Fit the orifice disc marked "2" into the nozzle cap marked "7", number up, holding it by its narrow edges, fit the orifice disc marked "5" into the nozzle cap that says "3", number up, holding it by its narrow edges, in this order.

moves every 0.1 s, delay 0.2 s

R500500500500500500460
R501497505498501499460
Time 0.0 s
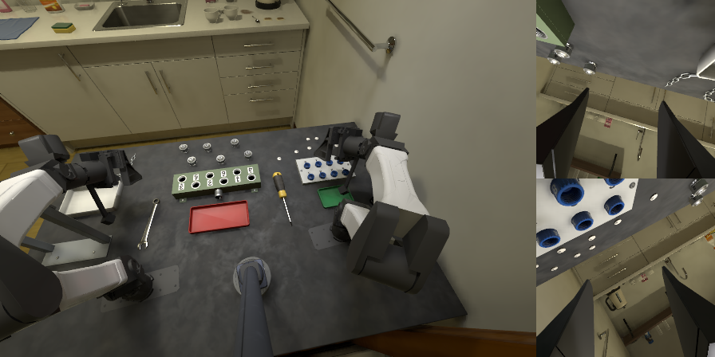C556 R550631363454549574412468466075 L391635340513565575401516503075

R503493512495502497460
R505490526491503493481
R506491541487504490500
R502498550485505487500
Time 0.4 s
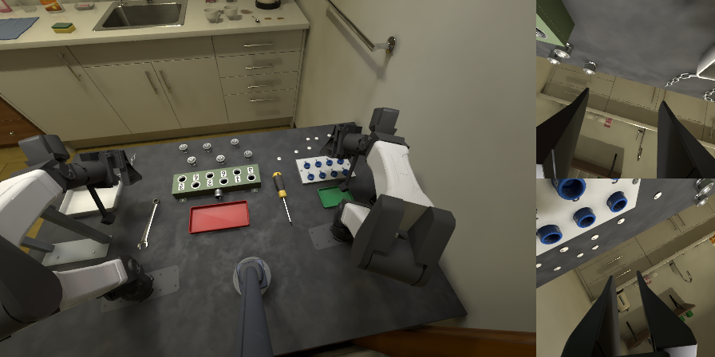C556 R550630366456553573410469468024 L392635340513565575401516503075

R497506553485505485500
R491515550486504484500
R486523548486503485500
R483529540487503486500
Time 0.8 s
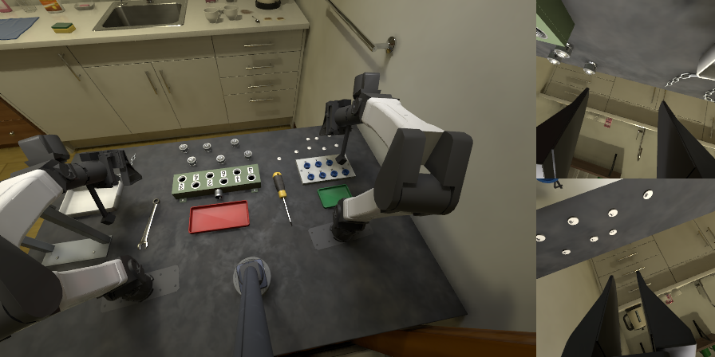C556 R551629387472570566404481479024 L392635340513565575401516503075

R483532531488502487500
R485531519489501490500
R490527509491501493500
R494520501493501496500
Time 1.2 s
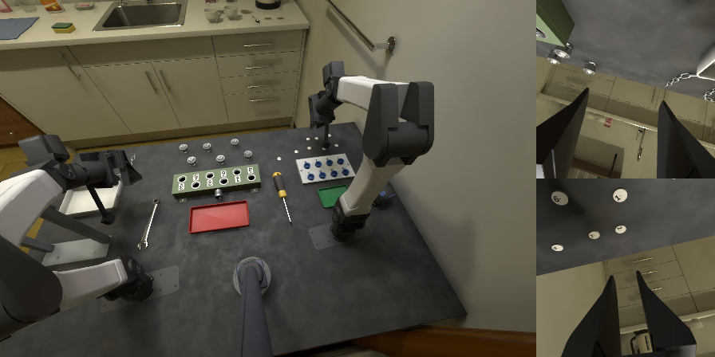C556 R545638403488580558401497484024 L392635340513565575401516503075

hold
hold
hold
R499502499498500500500
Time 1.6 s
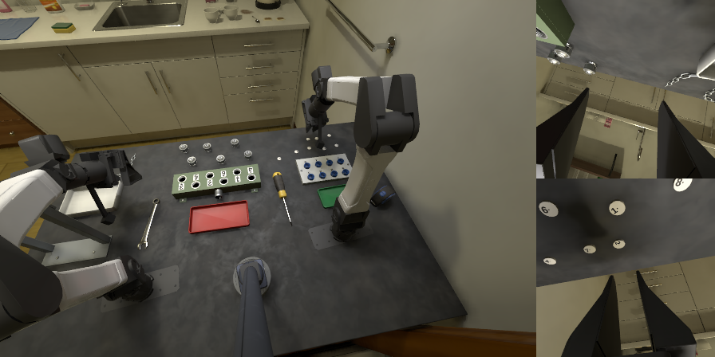C556 R543644405491583555401500485024 L391635340513565575401516503075

R496497504504500502500
R493496509509499503500
R492508512510500504500
R492520511507500504500
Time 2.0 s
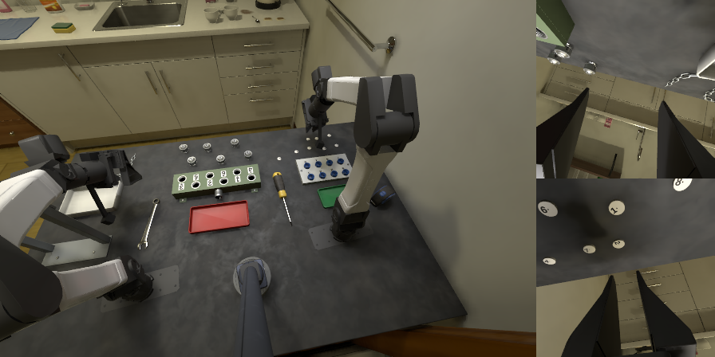C556 R542644406490582557401499484024 L392635340513565575401516503075

R493523508
R496522504
R500520496497500500500
R502519490494501498500
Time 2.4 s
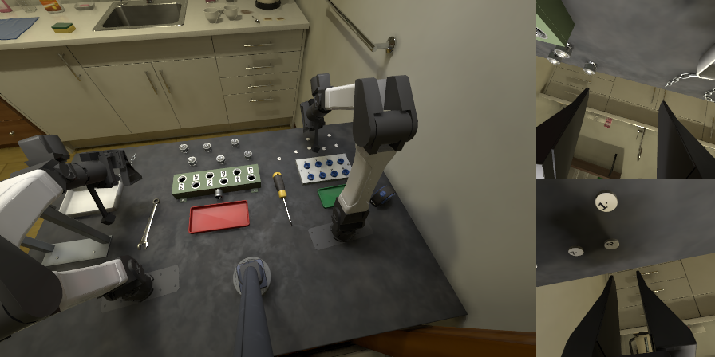C556 R541649410488576564401498484024 L392635340513565575401516503075

R502516489493501498500
R504515489494501498500
R503511492495501498500
R501509494
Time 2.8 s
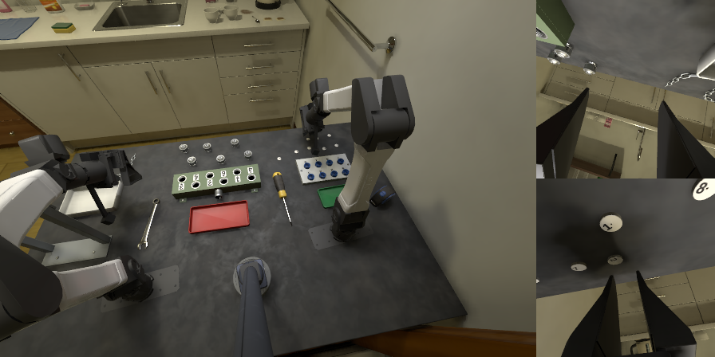C556 R542653409490578561401499485024 L392635340513565575401516503075

R502507495497501499500
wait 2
R502507496498501499500
R504508496497502499500
R504509496497503499500
R504509496497503499500
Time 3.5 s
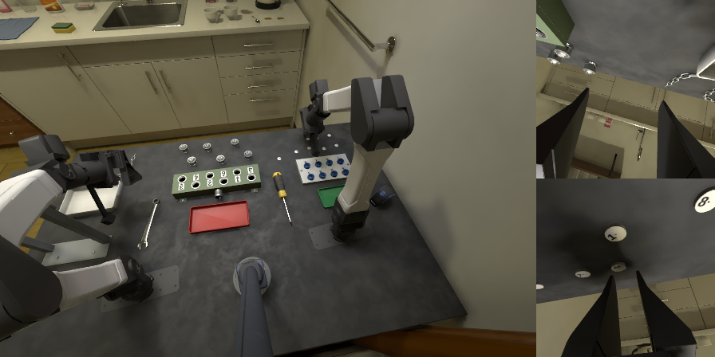C556 R542654408491580560401500486024 L391635340513565575401516503075

R504509496497503498500
R504509495
R505510496
R502511495496502499500
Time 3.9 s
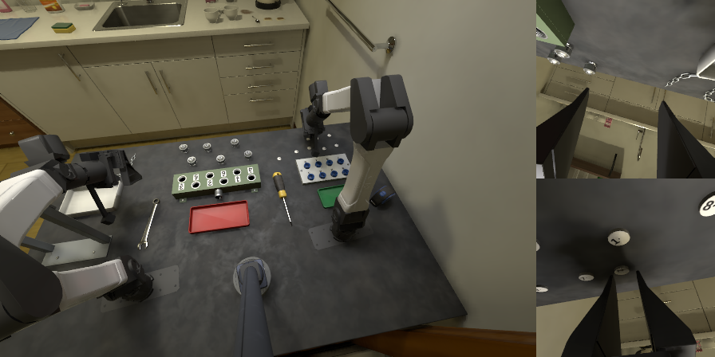C556 R543655408494580559401501488024 L392635340513565575401516503075

R502512495
R504512495496502499500
R503512495
R502512495
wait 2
R503512495496501499497
hold
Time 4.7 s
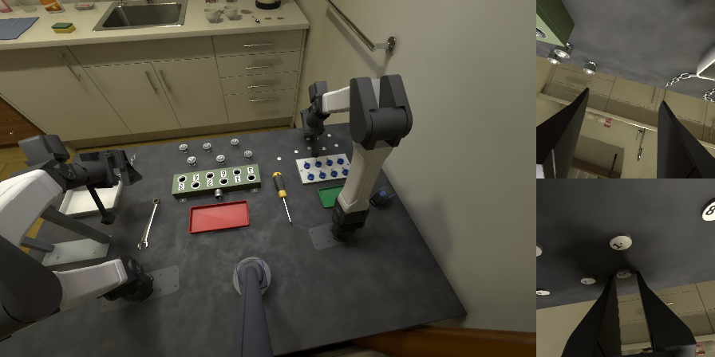C556 R543656407494581559401501489024 L392635340513565575401516503075

R502512495496501499497
hold
R503512495496501499497
hold
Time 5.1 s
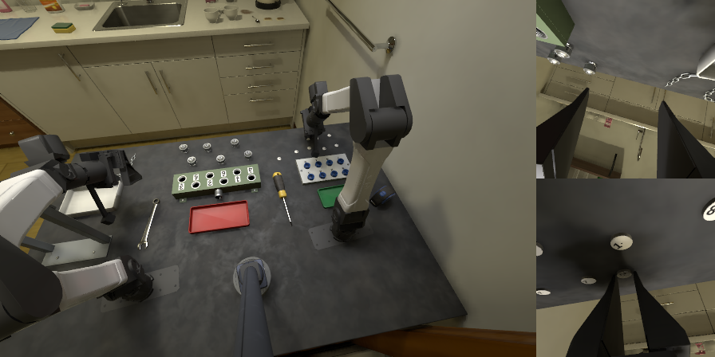C556 R543656407494581559401501489018 L391635340513565575401516503075

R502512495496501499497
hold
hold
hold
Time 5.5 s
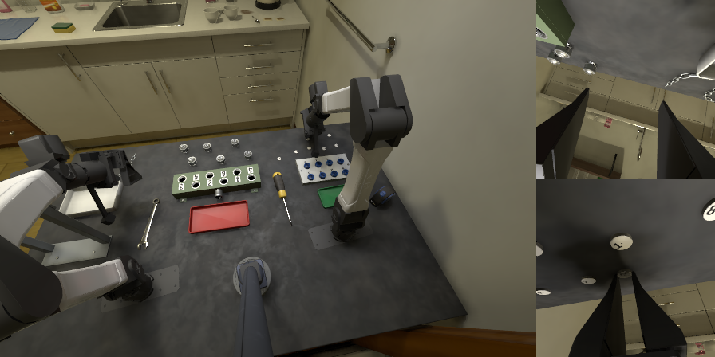C556 R544656407494581559401501489014 L392635340513565575401516503075

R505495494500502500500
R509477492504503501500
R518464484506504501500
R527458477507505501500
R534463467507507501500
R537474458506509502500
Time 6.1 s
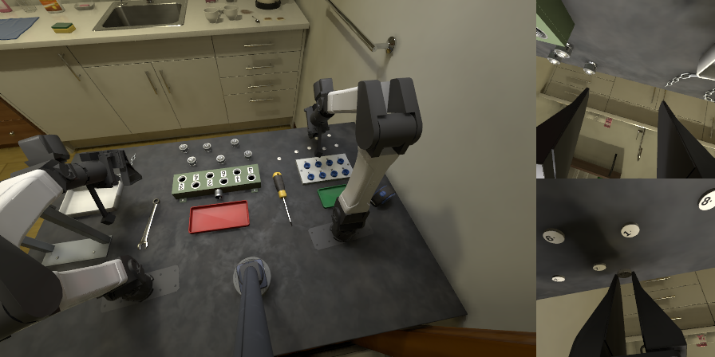C556 R548648404496578562400500492015 L391635340513565575401516503075

R539489451504510502500
R538500450502511501500
R531508456500510501500
R522513464500508501500
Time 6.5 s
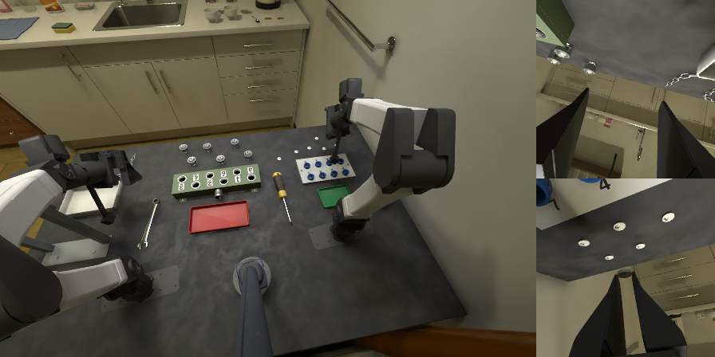C556 R562639389503573569400499505014 L392635340513565575401516503075

R513515476500505501500
R507515485499503501500
R505515489496503500500
R504515490493503499500
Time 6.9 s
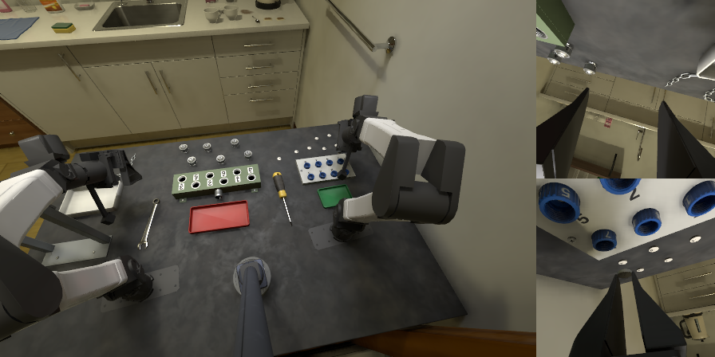C556 R570643377509573567401498515014 L392635340513565575401516503075

R503513491493502499500
R502511491494502500500
R501506494496501500500
R501505495
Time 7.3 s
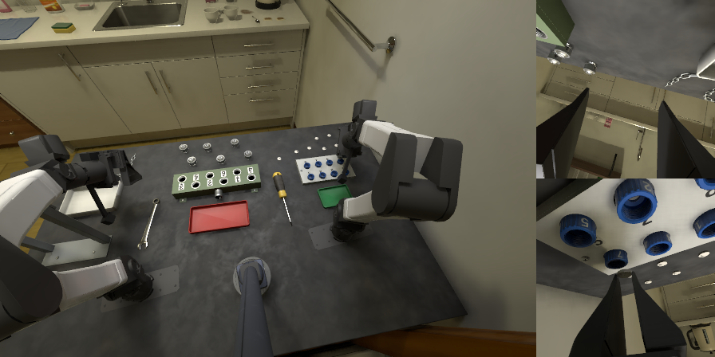C556 R571647375511577562402500517014 L391635340513565575401516503075

R501505495497501500500
R501504496
hold
hold
R501503499499502500500
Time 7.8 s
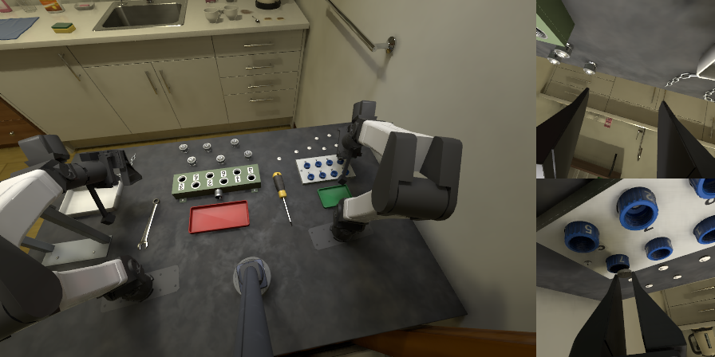C556 R572648374511578561402500518014 L391635340513565575401516503075

R501502500499503501500
R502502500499504500500
R503501500
R504501500500503499500
R503501501500503499500
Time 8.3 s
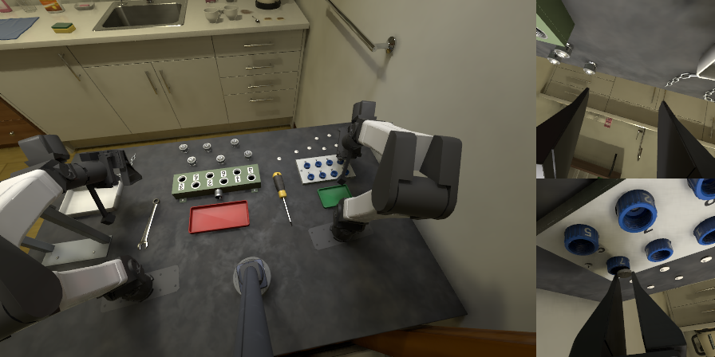C556 R571648374512579560402500520014 L392635340513565575401516503075

R503502501
R502504500498502500500
R501505499
R501505499498501500500
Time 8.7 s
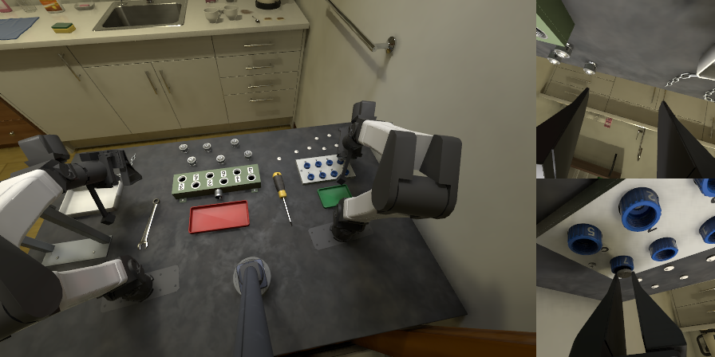C556 R572649374514579560402501522014 L392635340513565575401516503075

hold
hold
R500495502502501500500
R500488504506501500500
R499486506508500500500
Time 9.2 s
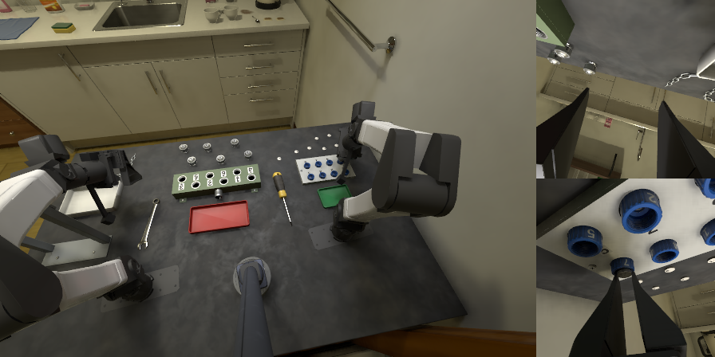C556 R572649374514579560402501522014 L392635340513565575401516503075

R498490507506499500500
R499500502501500501500
R500507497497501501500
R500508496496501500500
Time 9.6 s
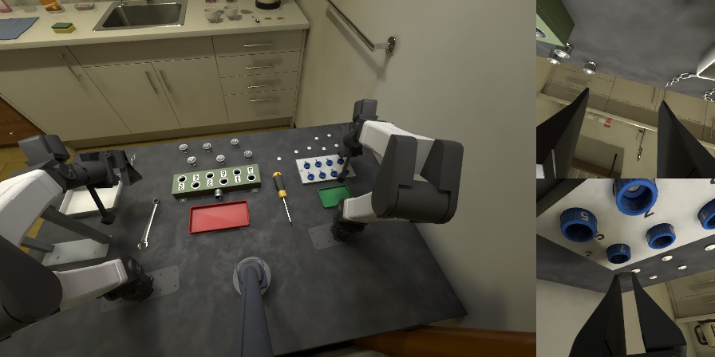C556 R572646375514575564402500522014 L392635340513565575401516503075

R500507496496501500500
R501505496
R501504497497501500500
R500505496
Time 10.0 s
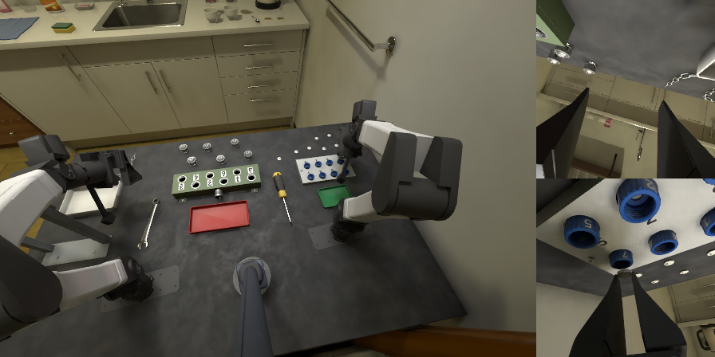C556 R573647375515577562403501523014 L392635340513565575401516503075

R500506496496501500500
R500507496496501501500
R500508496496501501500
hold
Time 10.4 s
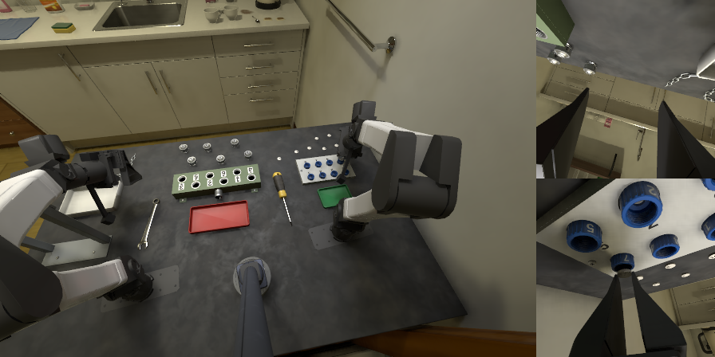C556 R573649374515578560403501523014 L392635340513565575401516503075

hold
R500495501502501500500
R501487503505501499500
R501486504506501499500
R501491504505501499500
R501499501501501500500
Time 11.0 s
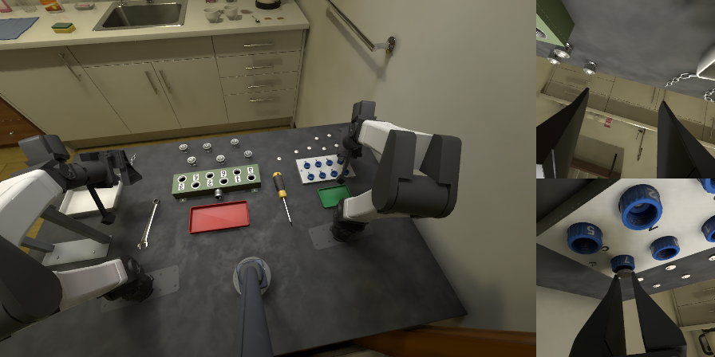C556 R573648374515578561403501523014 L391635340513565575401516503075

R501505498497500500500
R500507497
R500505497497500500500
R500503497498501500500
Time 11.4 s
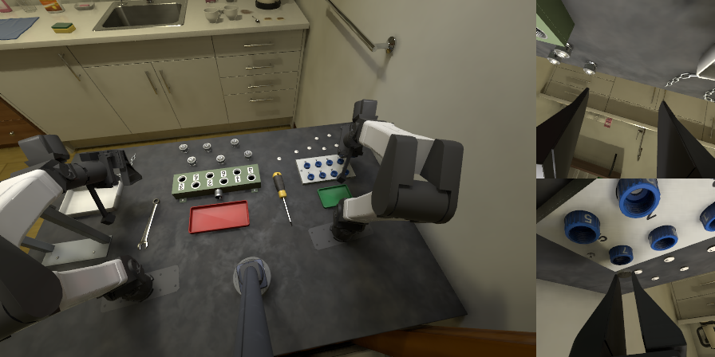C556 R573646375515576563403501523014 L391635340513565575401516503075

R499503497497500500500
R501505497
R501506498497500501500
R500506498497500501500
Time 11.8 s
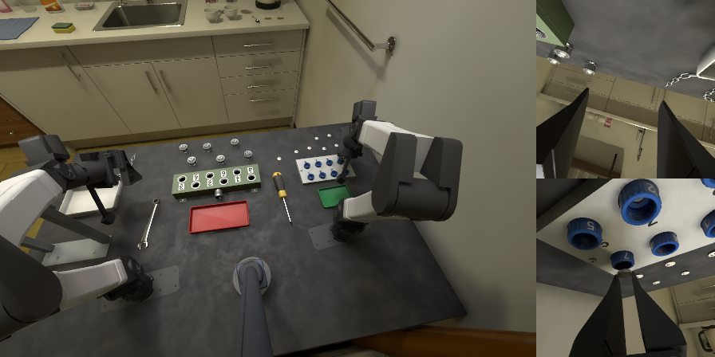C556 R573648374515578561403501523014 L391635340513565575401516503075

R500507498497500500500
R500505498497500500500
hold
hold
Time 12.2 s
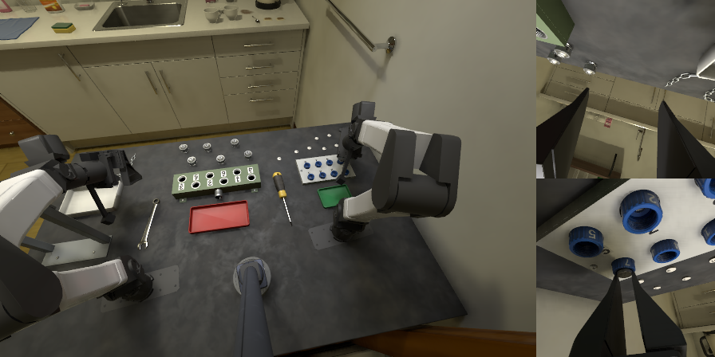C556 R573649374515579559403501523014 L392635340513565575401516503075

hold
R500495500502500499500
R500486502505500499500
R501485503506500499500
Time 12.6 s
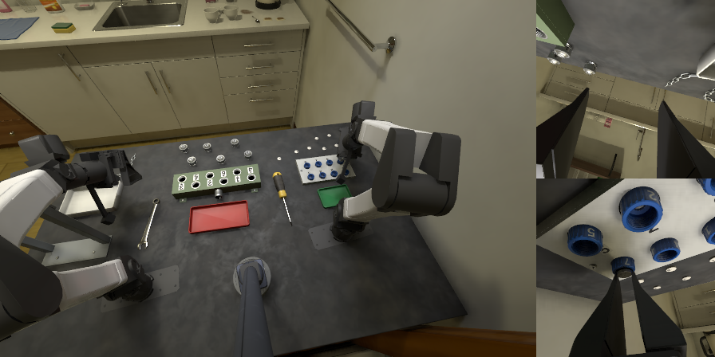C556 R573649374515579559403501523014 L391635340513565575401516503075

R500491503504500499500
R500501500500500499500
R500506498497501500500
R500508497
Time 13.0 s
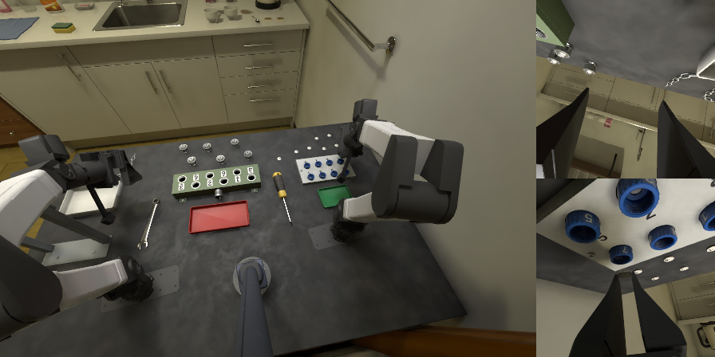C556 R573646375515576563403501523014 L391635340513565575401516503075

R500507496497500501500
R500505496497500500500
hold
R500506496497500500500
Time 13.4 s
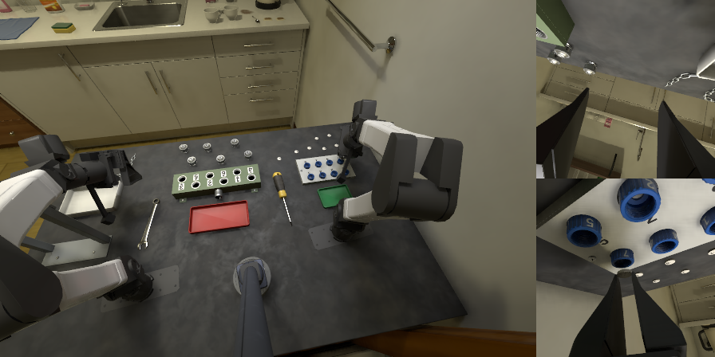C556 R573647374515577562403501523014 L391635340513565575401516503075

R500507496497500501500
R499509495496500501500
R499509495496500501500
R499508496
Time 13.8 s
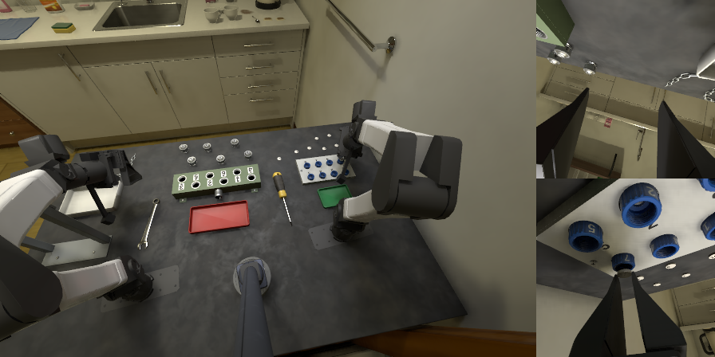C556 R573648374515579560403501524014 L391635340513565575401516503075

hold
hold
R500505496497500500504
hold
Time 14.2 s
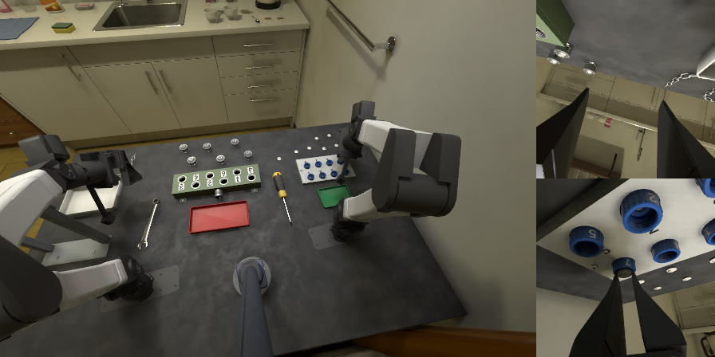C556 R573649374515579559403501523014 L392635340513565575401516503075

hold
hold
R493492503502498500500
R484480510505495499500
R472476517506490499500
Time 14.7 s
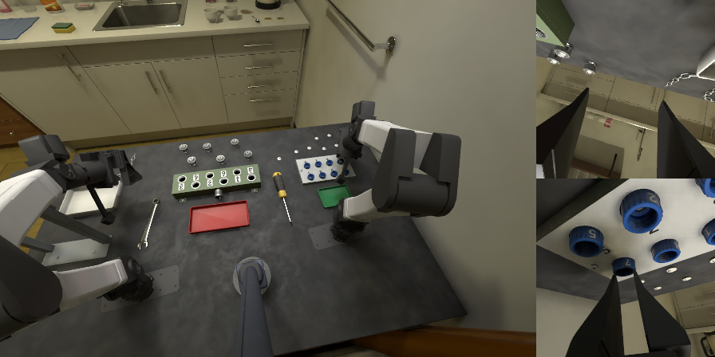C556 R573649374515579559403501523018 L391635340513565575401516503075

R462478522506485499500
R452483523505482499500
R446488522504480499500
R444493519503480499500
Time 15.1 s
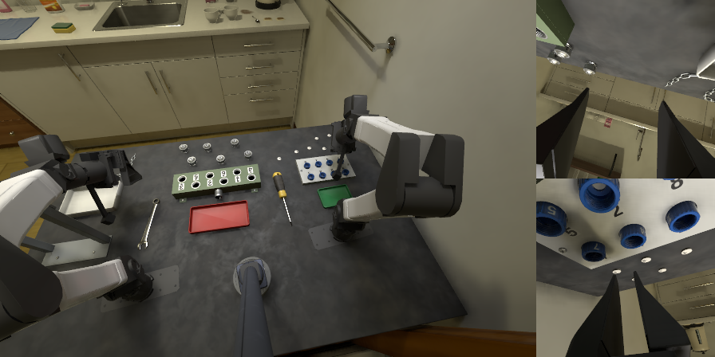C556 R563643378508576565401500511018 L392635340513565575401516503075

R443497516502479499500
R441500512502479499500
R439502507502480499500
R436506502502480499500
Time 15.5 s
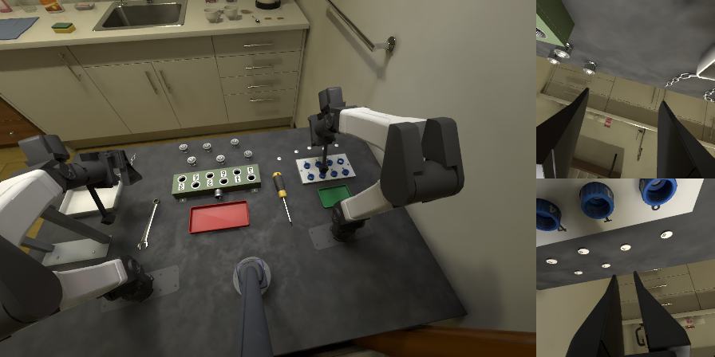C556 R543641384491574567401501486018 L391635340513565575401516503075

R439511499501481499500
R448515497500484498500
R460517496499487497500
R474516498499491497500
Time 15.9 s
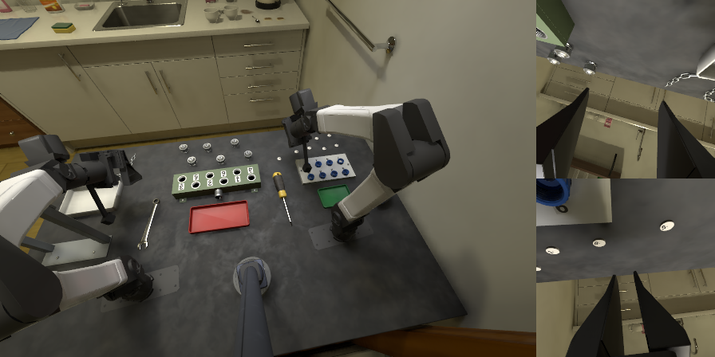C556 R520644385475573563407501463018 L392635340513565575401516503075

R485514500499494498500
R493511499498496499500
R496508496496497499500
R496507494495497499500
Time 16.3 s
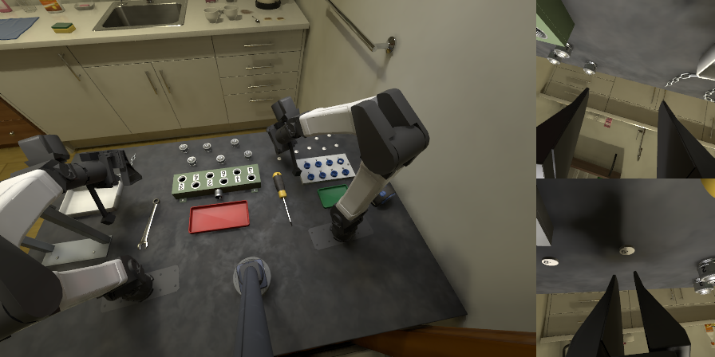C556 R509651383470576558412502452018 L391635340513565575401516503075

R498506495
R498504497497498499500
hold
hold
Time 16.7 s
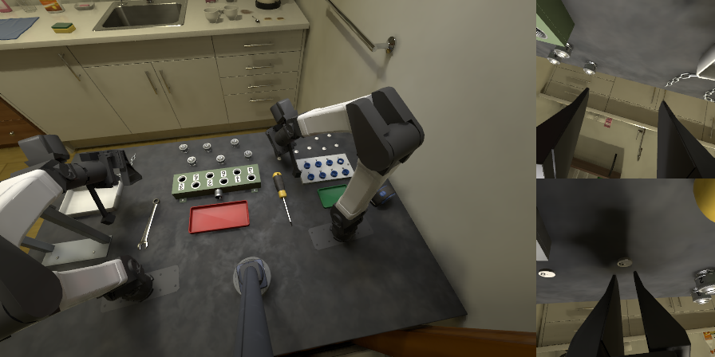C556 R509653381470578554413501451018 L392635340513565575401516503075

hold
R499501499499498499505
R500501498
R500502498
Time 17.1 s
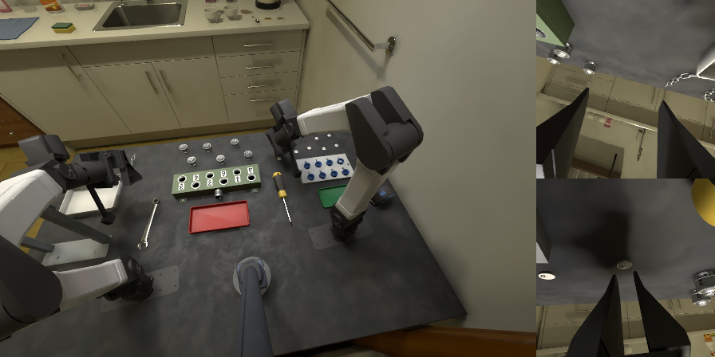C556 R509654381470579553413501450018 L391635340513565575401516503075

R499503498498498499500
R499504497
R499504497
R500505498497499499500
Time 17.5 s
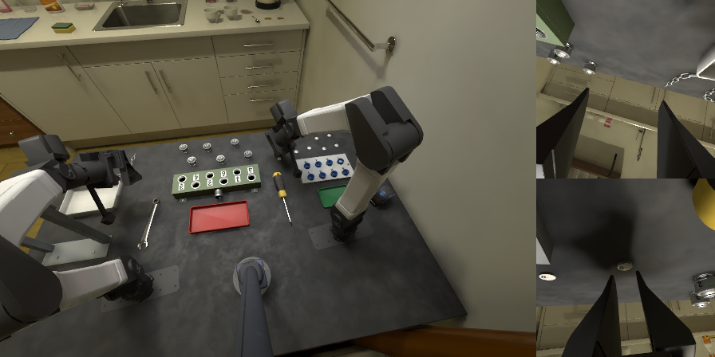C556 R509654381470580552414501450023 L392635340513565575401516503075

R501508497
R501509497497499498500
R501507497497499498500
hold
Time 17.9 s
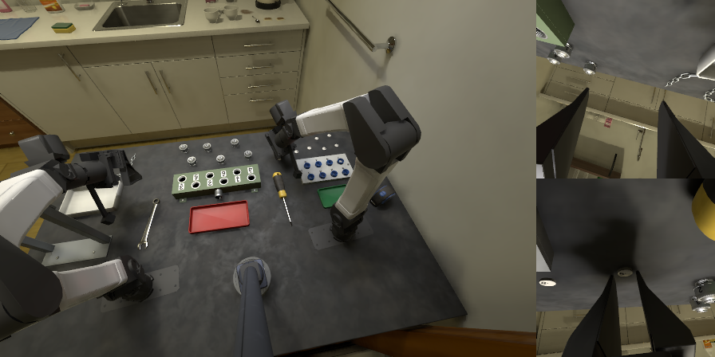C556 R510656380471581551414501450023 L391635340513565575401516503075

hold
R500496500501499500500
R499487504504500502500
R500485506505501502500
R499488506505501501500
R500497503502500500500
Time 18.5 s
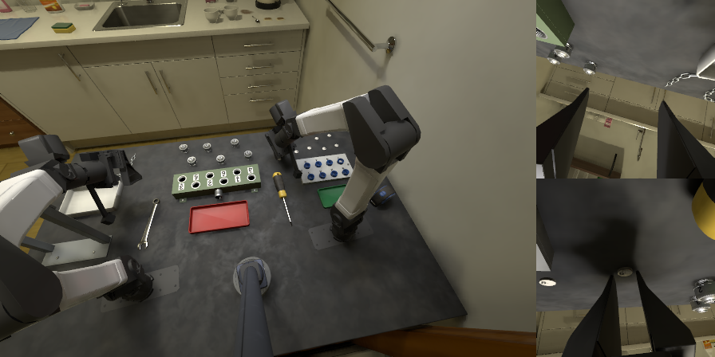C556 R510655380471581551414501450023 L391635340513565575401516503075

R501504500499499499500
R499505498498499499500
R500506497497499500500
R500505497497499500500
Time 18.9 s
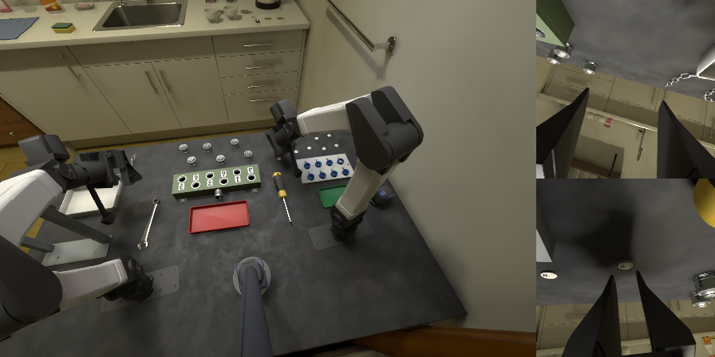C556 R510654381471580553413502450023 L392635340513565575401516503075

R499505496
R501506497497499499500
R502508497497499498500
R502510496497499498500
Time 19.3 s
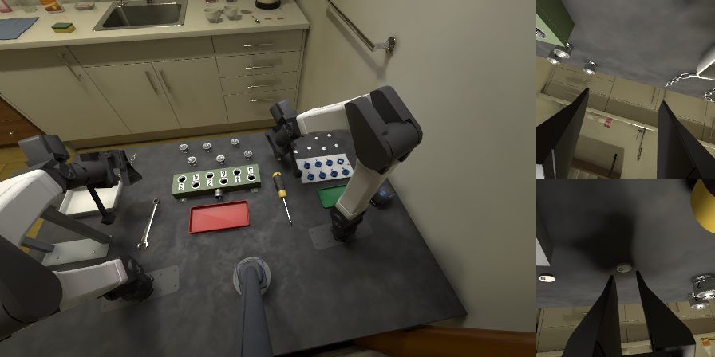C556 R509654380470580551414501449023 L391635340513565575401516503075

R502509497497500498500
hold
hold
R502507498497500499497
hold
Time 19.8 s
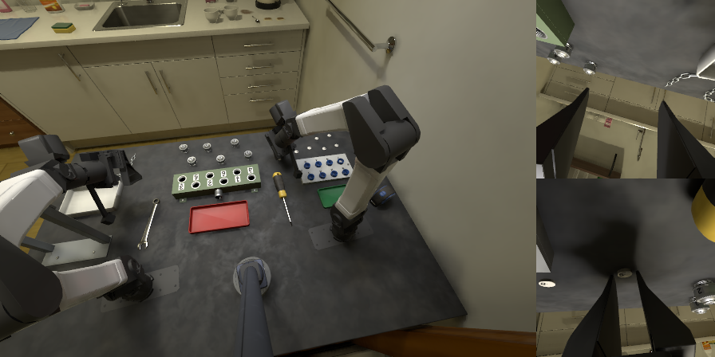C556 R509656380471581550414501449023 L391635340513565575401516503075

R502507497498499498497
hold
R503507498498500498497
hold
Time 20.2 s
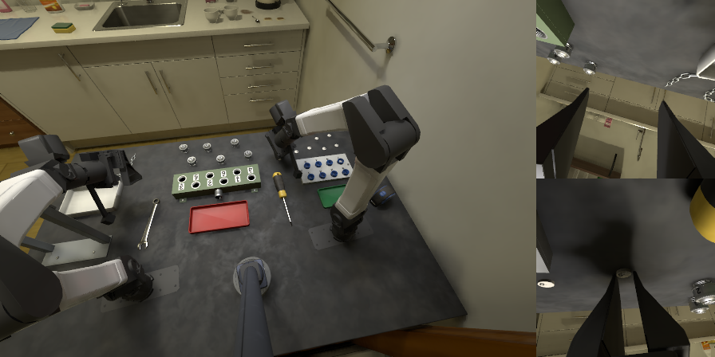C556 R509656380470581550414500448018 L391635340513565575401516503075

R502507498498500498497
hold
R503507498
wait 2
R502491499501501501500
R504475499504504503500
R512464492505509504500
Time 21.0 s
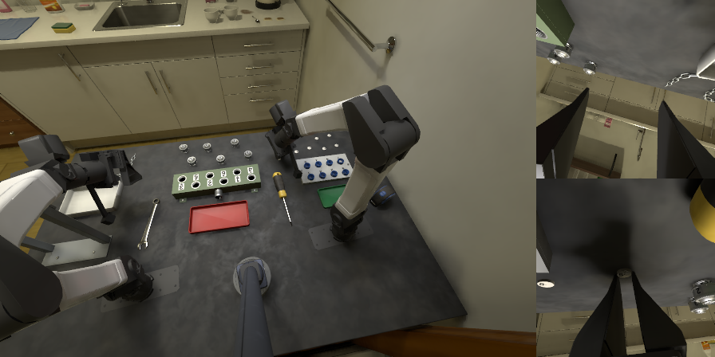C556 R509656380470582550414500449014 L391635340513565575401516503075

R521463484504514505500
R530470473502520506500
R537480466500525507500
R542490462499529507500
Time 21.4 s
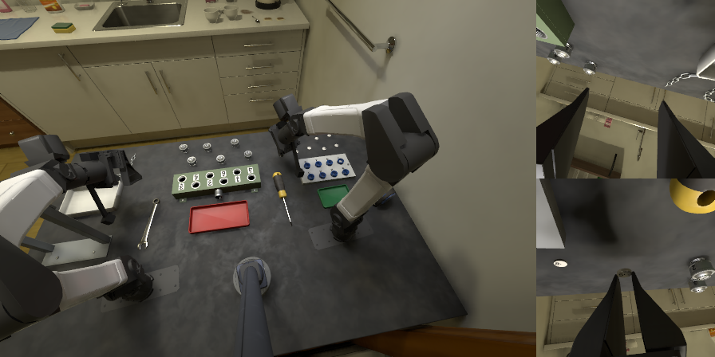C556 R513645377472578556410499457014 L392635340513565575401516503075

R542499464499530507500
R537507469499528506500
R530513476499524505500
R520514486500517503500
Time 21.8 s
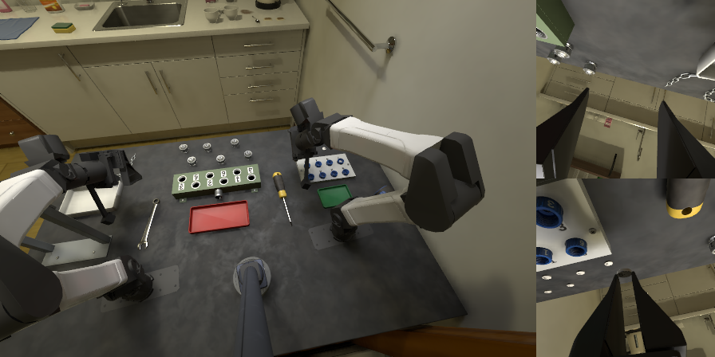C556 R526639365485576563401489489014 L392635340513565575401516503075

R512513493500510501500
R509512495497506498500
R509512495495504496500
R509511495495503496500
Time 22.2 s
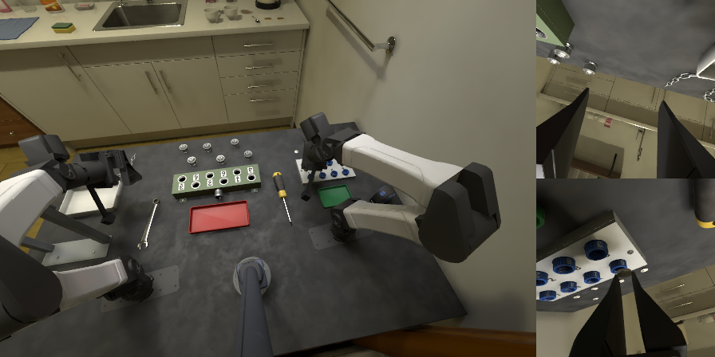C556 R534643358496576565402485512014 L391635340513565575401516503075

R508508495497502496500
R507506497498502497500
R506506497
R505505497498501498500
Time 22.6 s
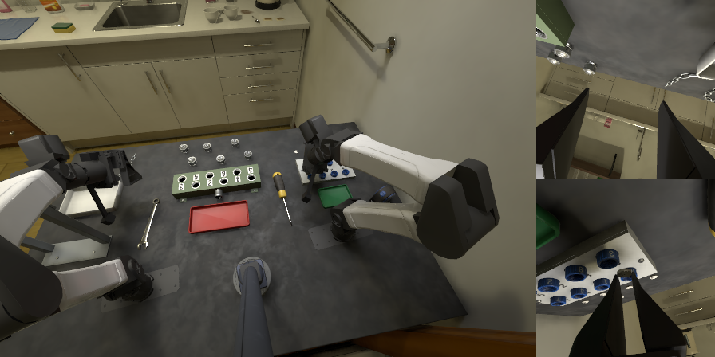C556 R536646357500579561402488515014 L391635340513565575401516503075

hold
hold
R505505497498502497500
R507506496497502496500
R508507496497502496500
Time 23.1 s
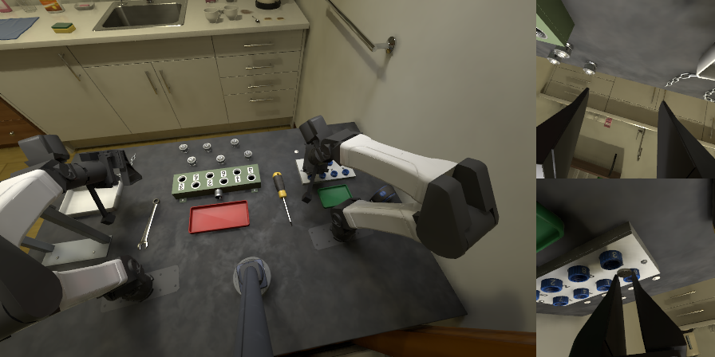C556 R536646356501579561402489515014 L391635340513565575401516503075

R507506497498502496500
R507506497498503496500
R508507497497503496500
R506508497497502497500
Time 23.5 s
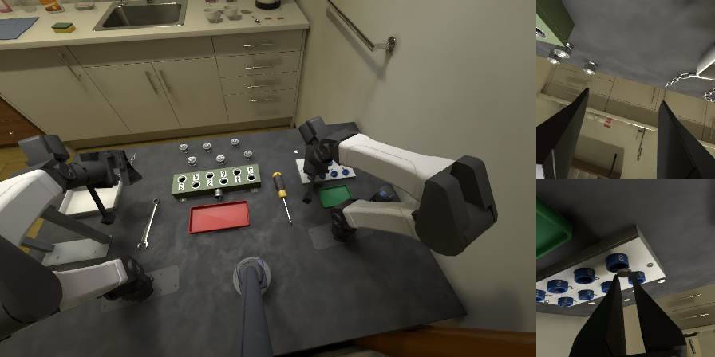C556 R538648356504580559402492517014 L391635340513565575401516503075

R504508496497501497500
R504508497497501497500
R505508497497502497500
hold
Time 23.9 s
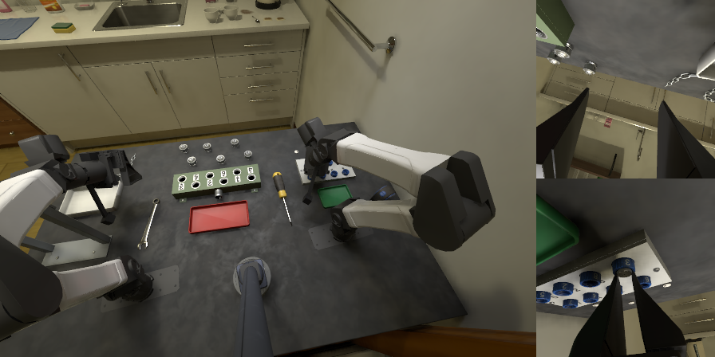C556 R539649355507582557402495518014 L391635340513565575401516503075

hold
R505508496
hold
R504508495496500497504
hold
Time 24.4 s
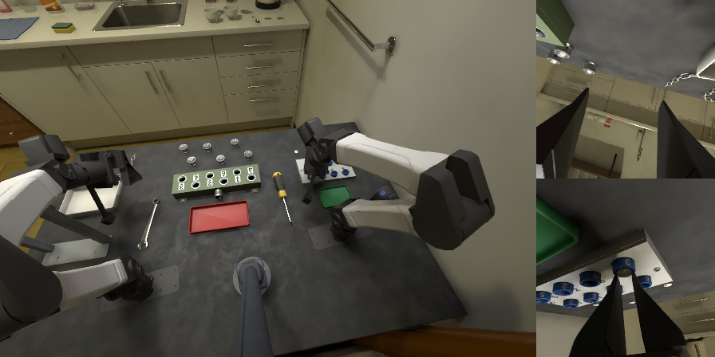C556 R539650356508581558402496519014 L391635340513565575401516503075

hold
hold
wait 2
R503491499501499499527
R501473504506498500500
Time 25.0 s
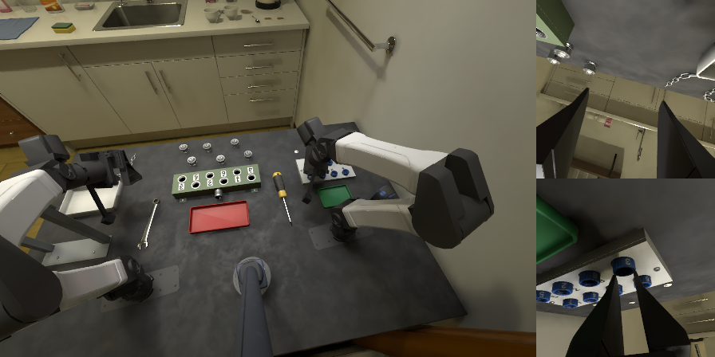C556 R539649356508582557402496519018 L391635340513565575401516503075

R498455510511497501500
R496445518515497501500
R492443523517495499500
R489447526517495497500
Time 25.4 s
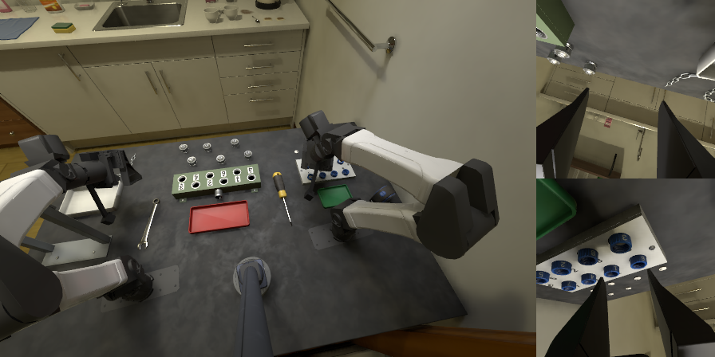C556 R539640358506577564402494516045 L391635340513565575401516503075

R488450525517496496500
R489453525516497497500
R490461521513497498500
R492472516510498498500
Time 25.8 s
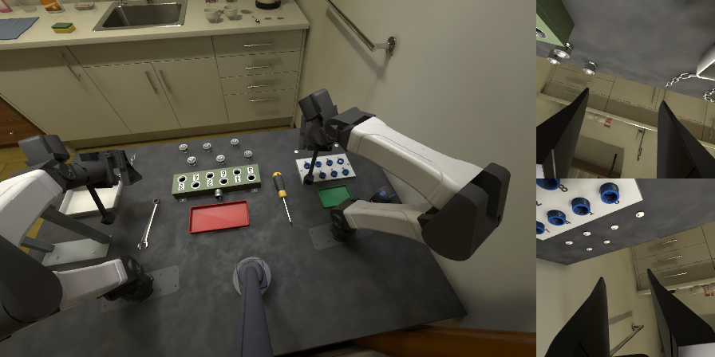C556 R535621367504562579401494510045 L391635340513565575401516503075

R494483509
hold
hold
hold
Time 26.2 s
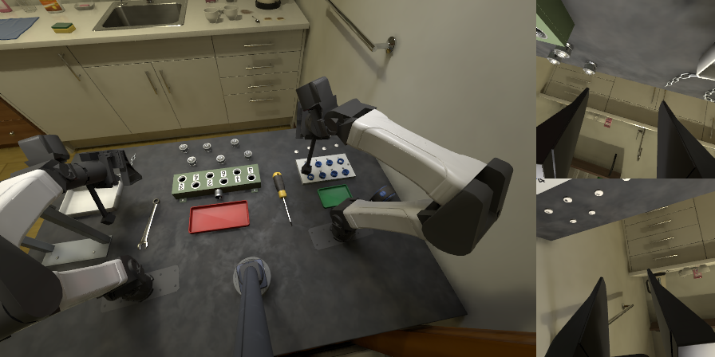C556 R532613371504554584400495507045 L391635340513565575401516503075

hold
hold
hold
hold
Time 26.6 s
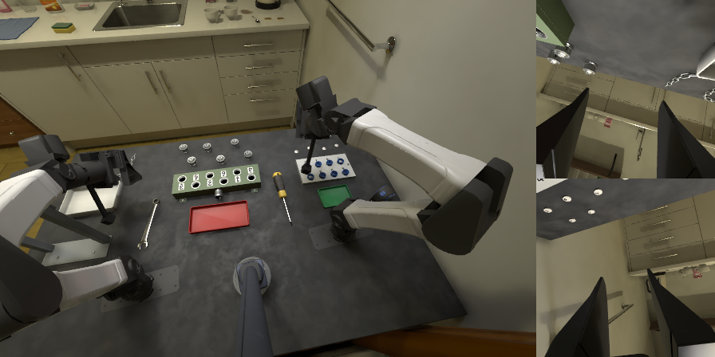C556 R532613371503554584400495507045 L391635340513565575401516503075

hold
hold
hold
hold
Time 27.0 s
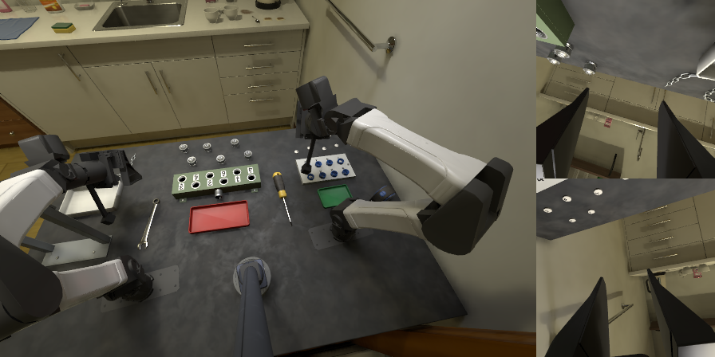C556 R532613371503554584400495507045 L391635340513565575401516503075

done
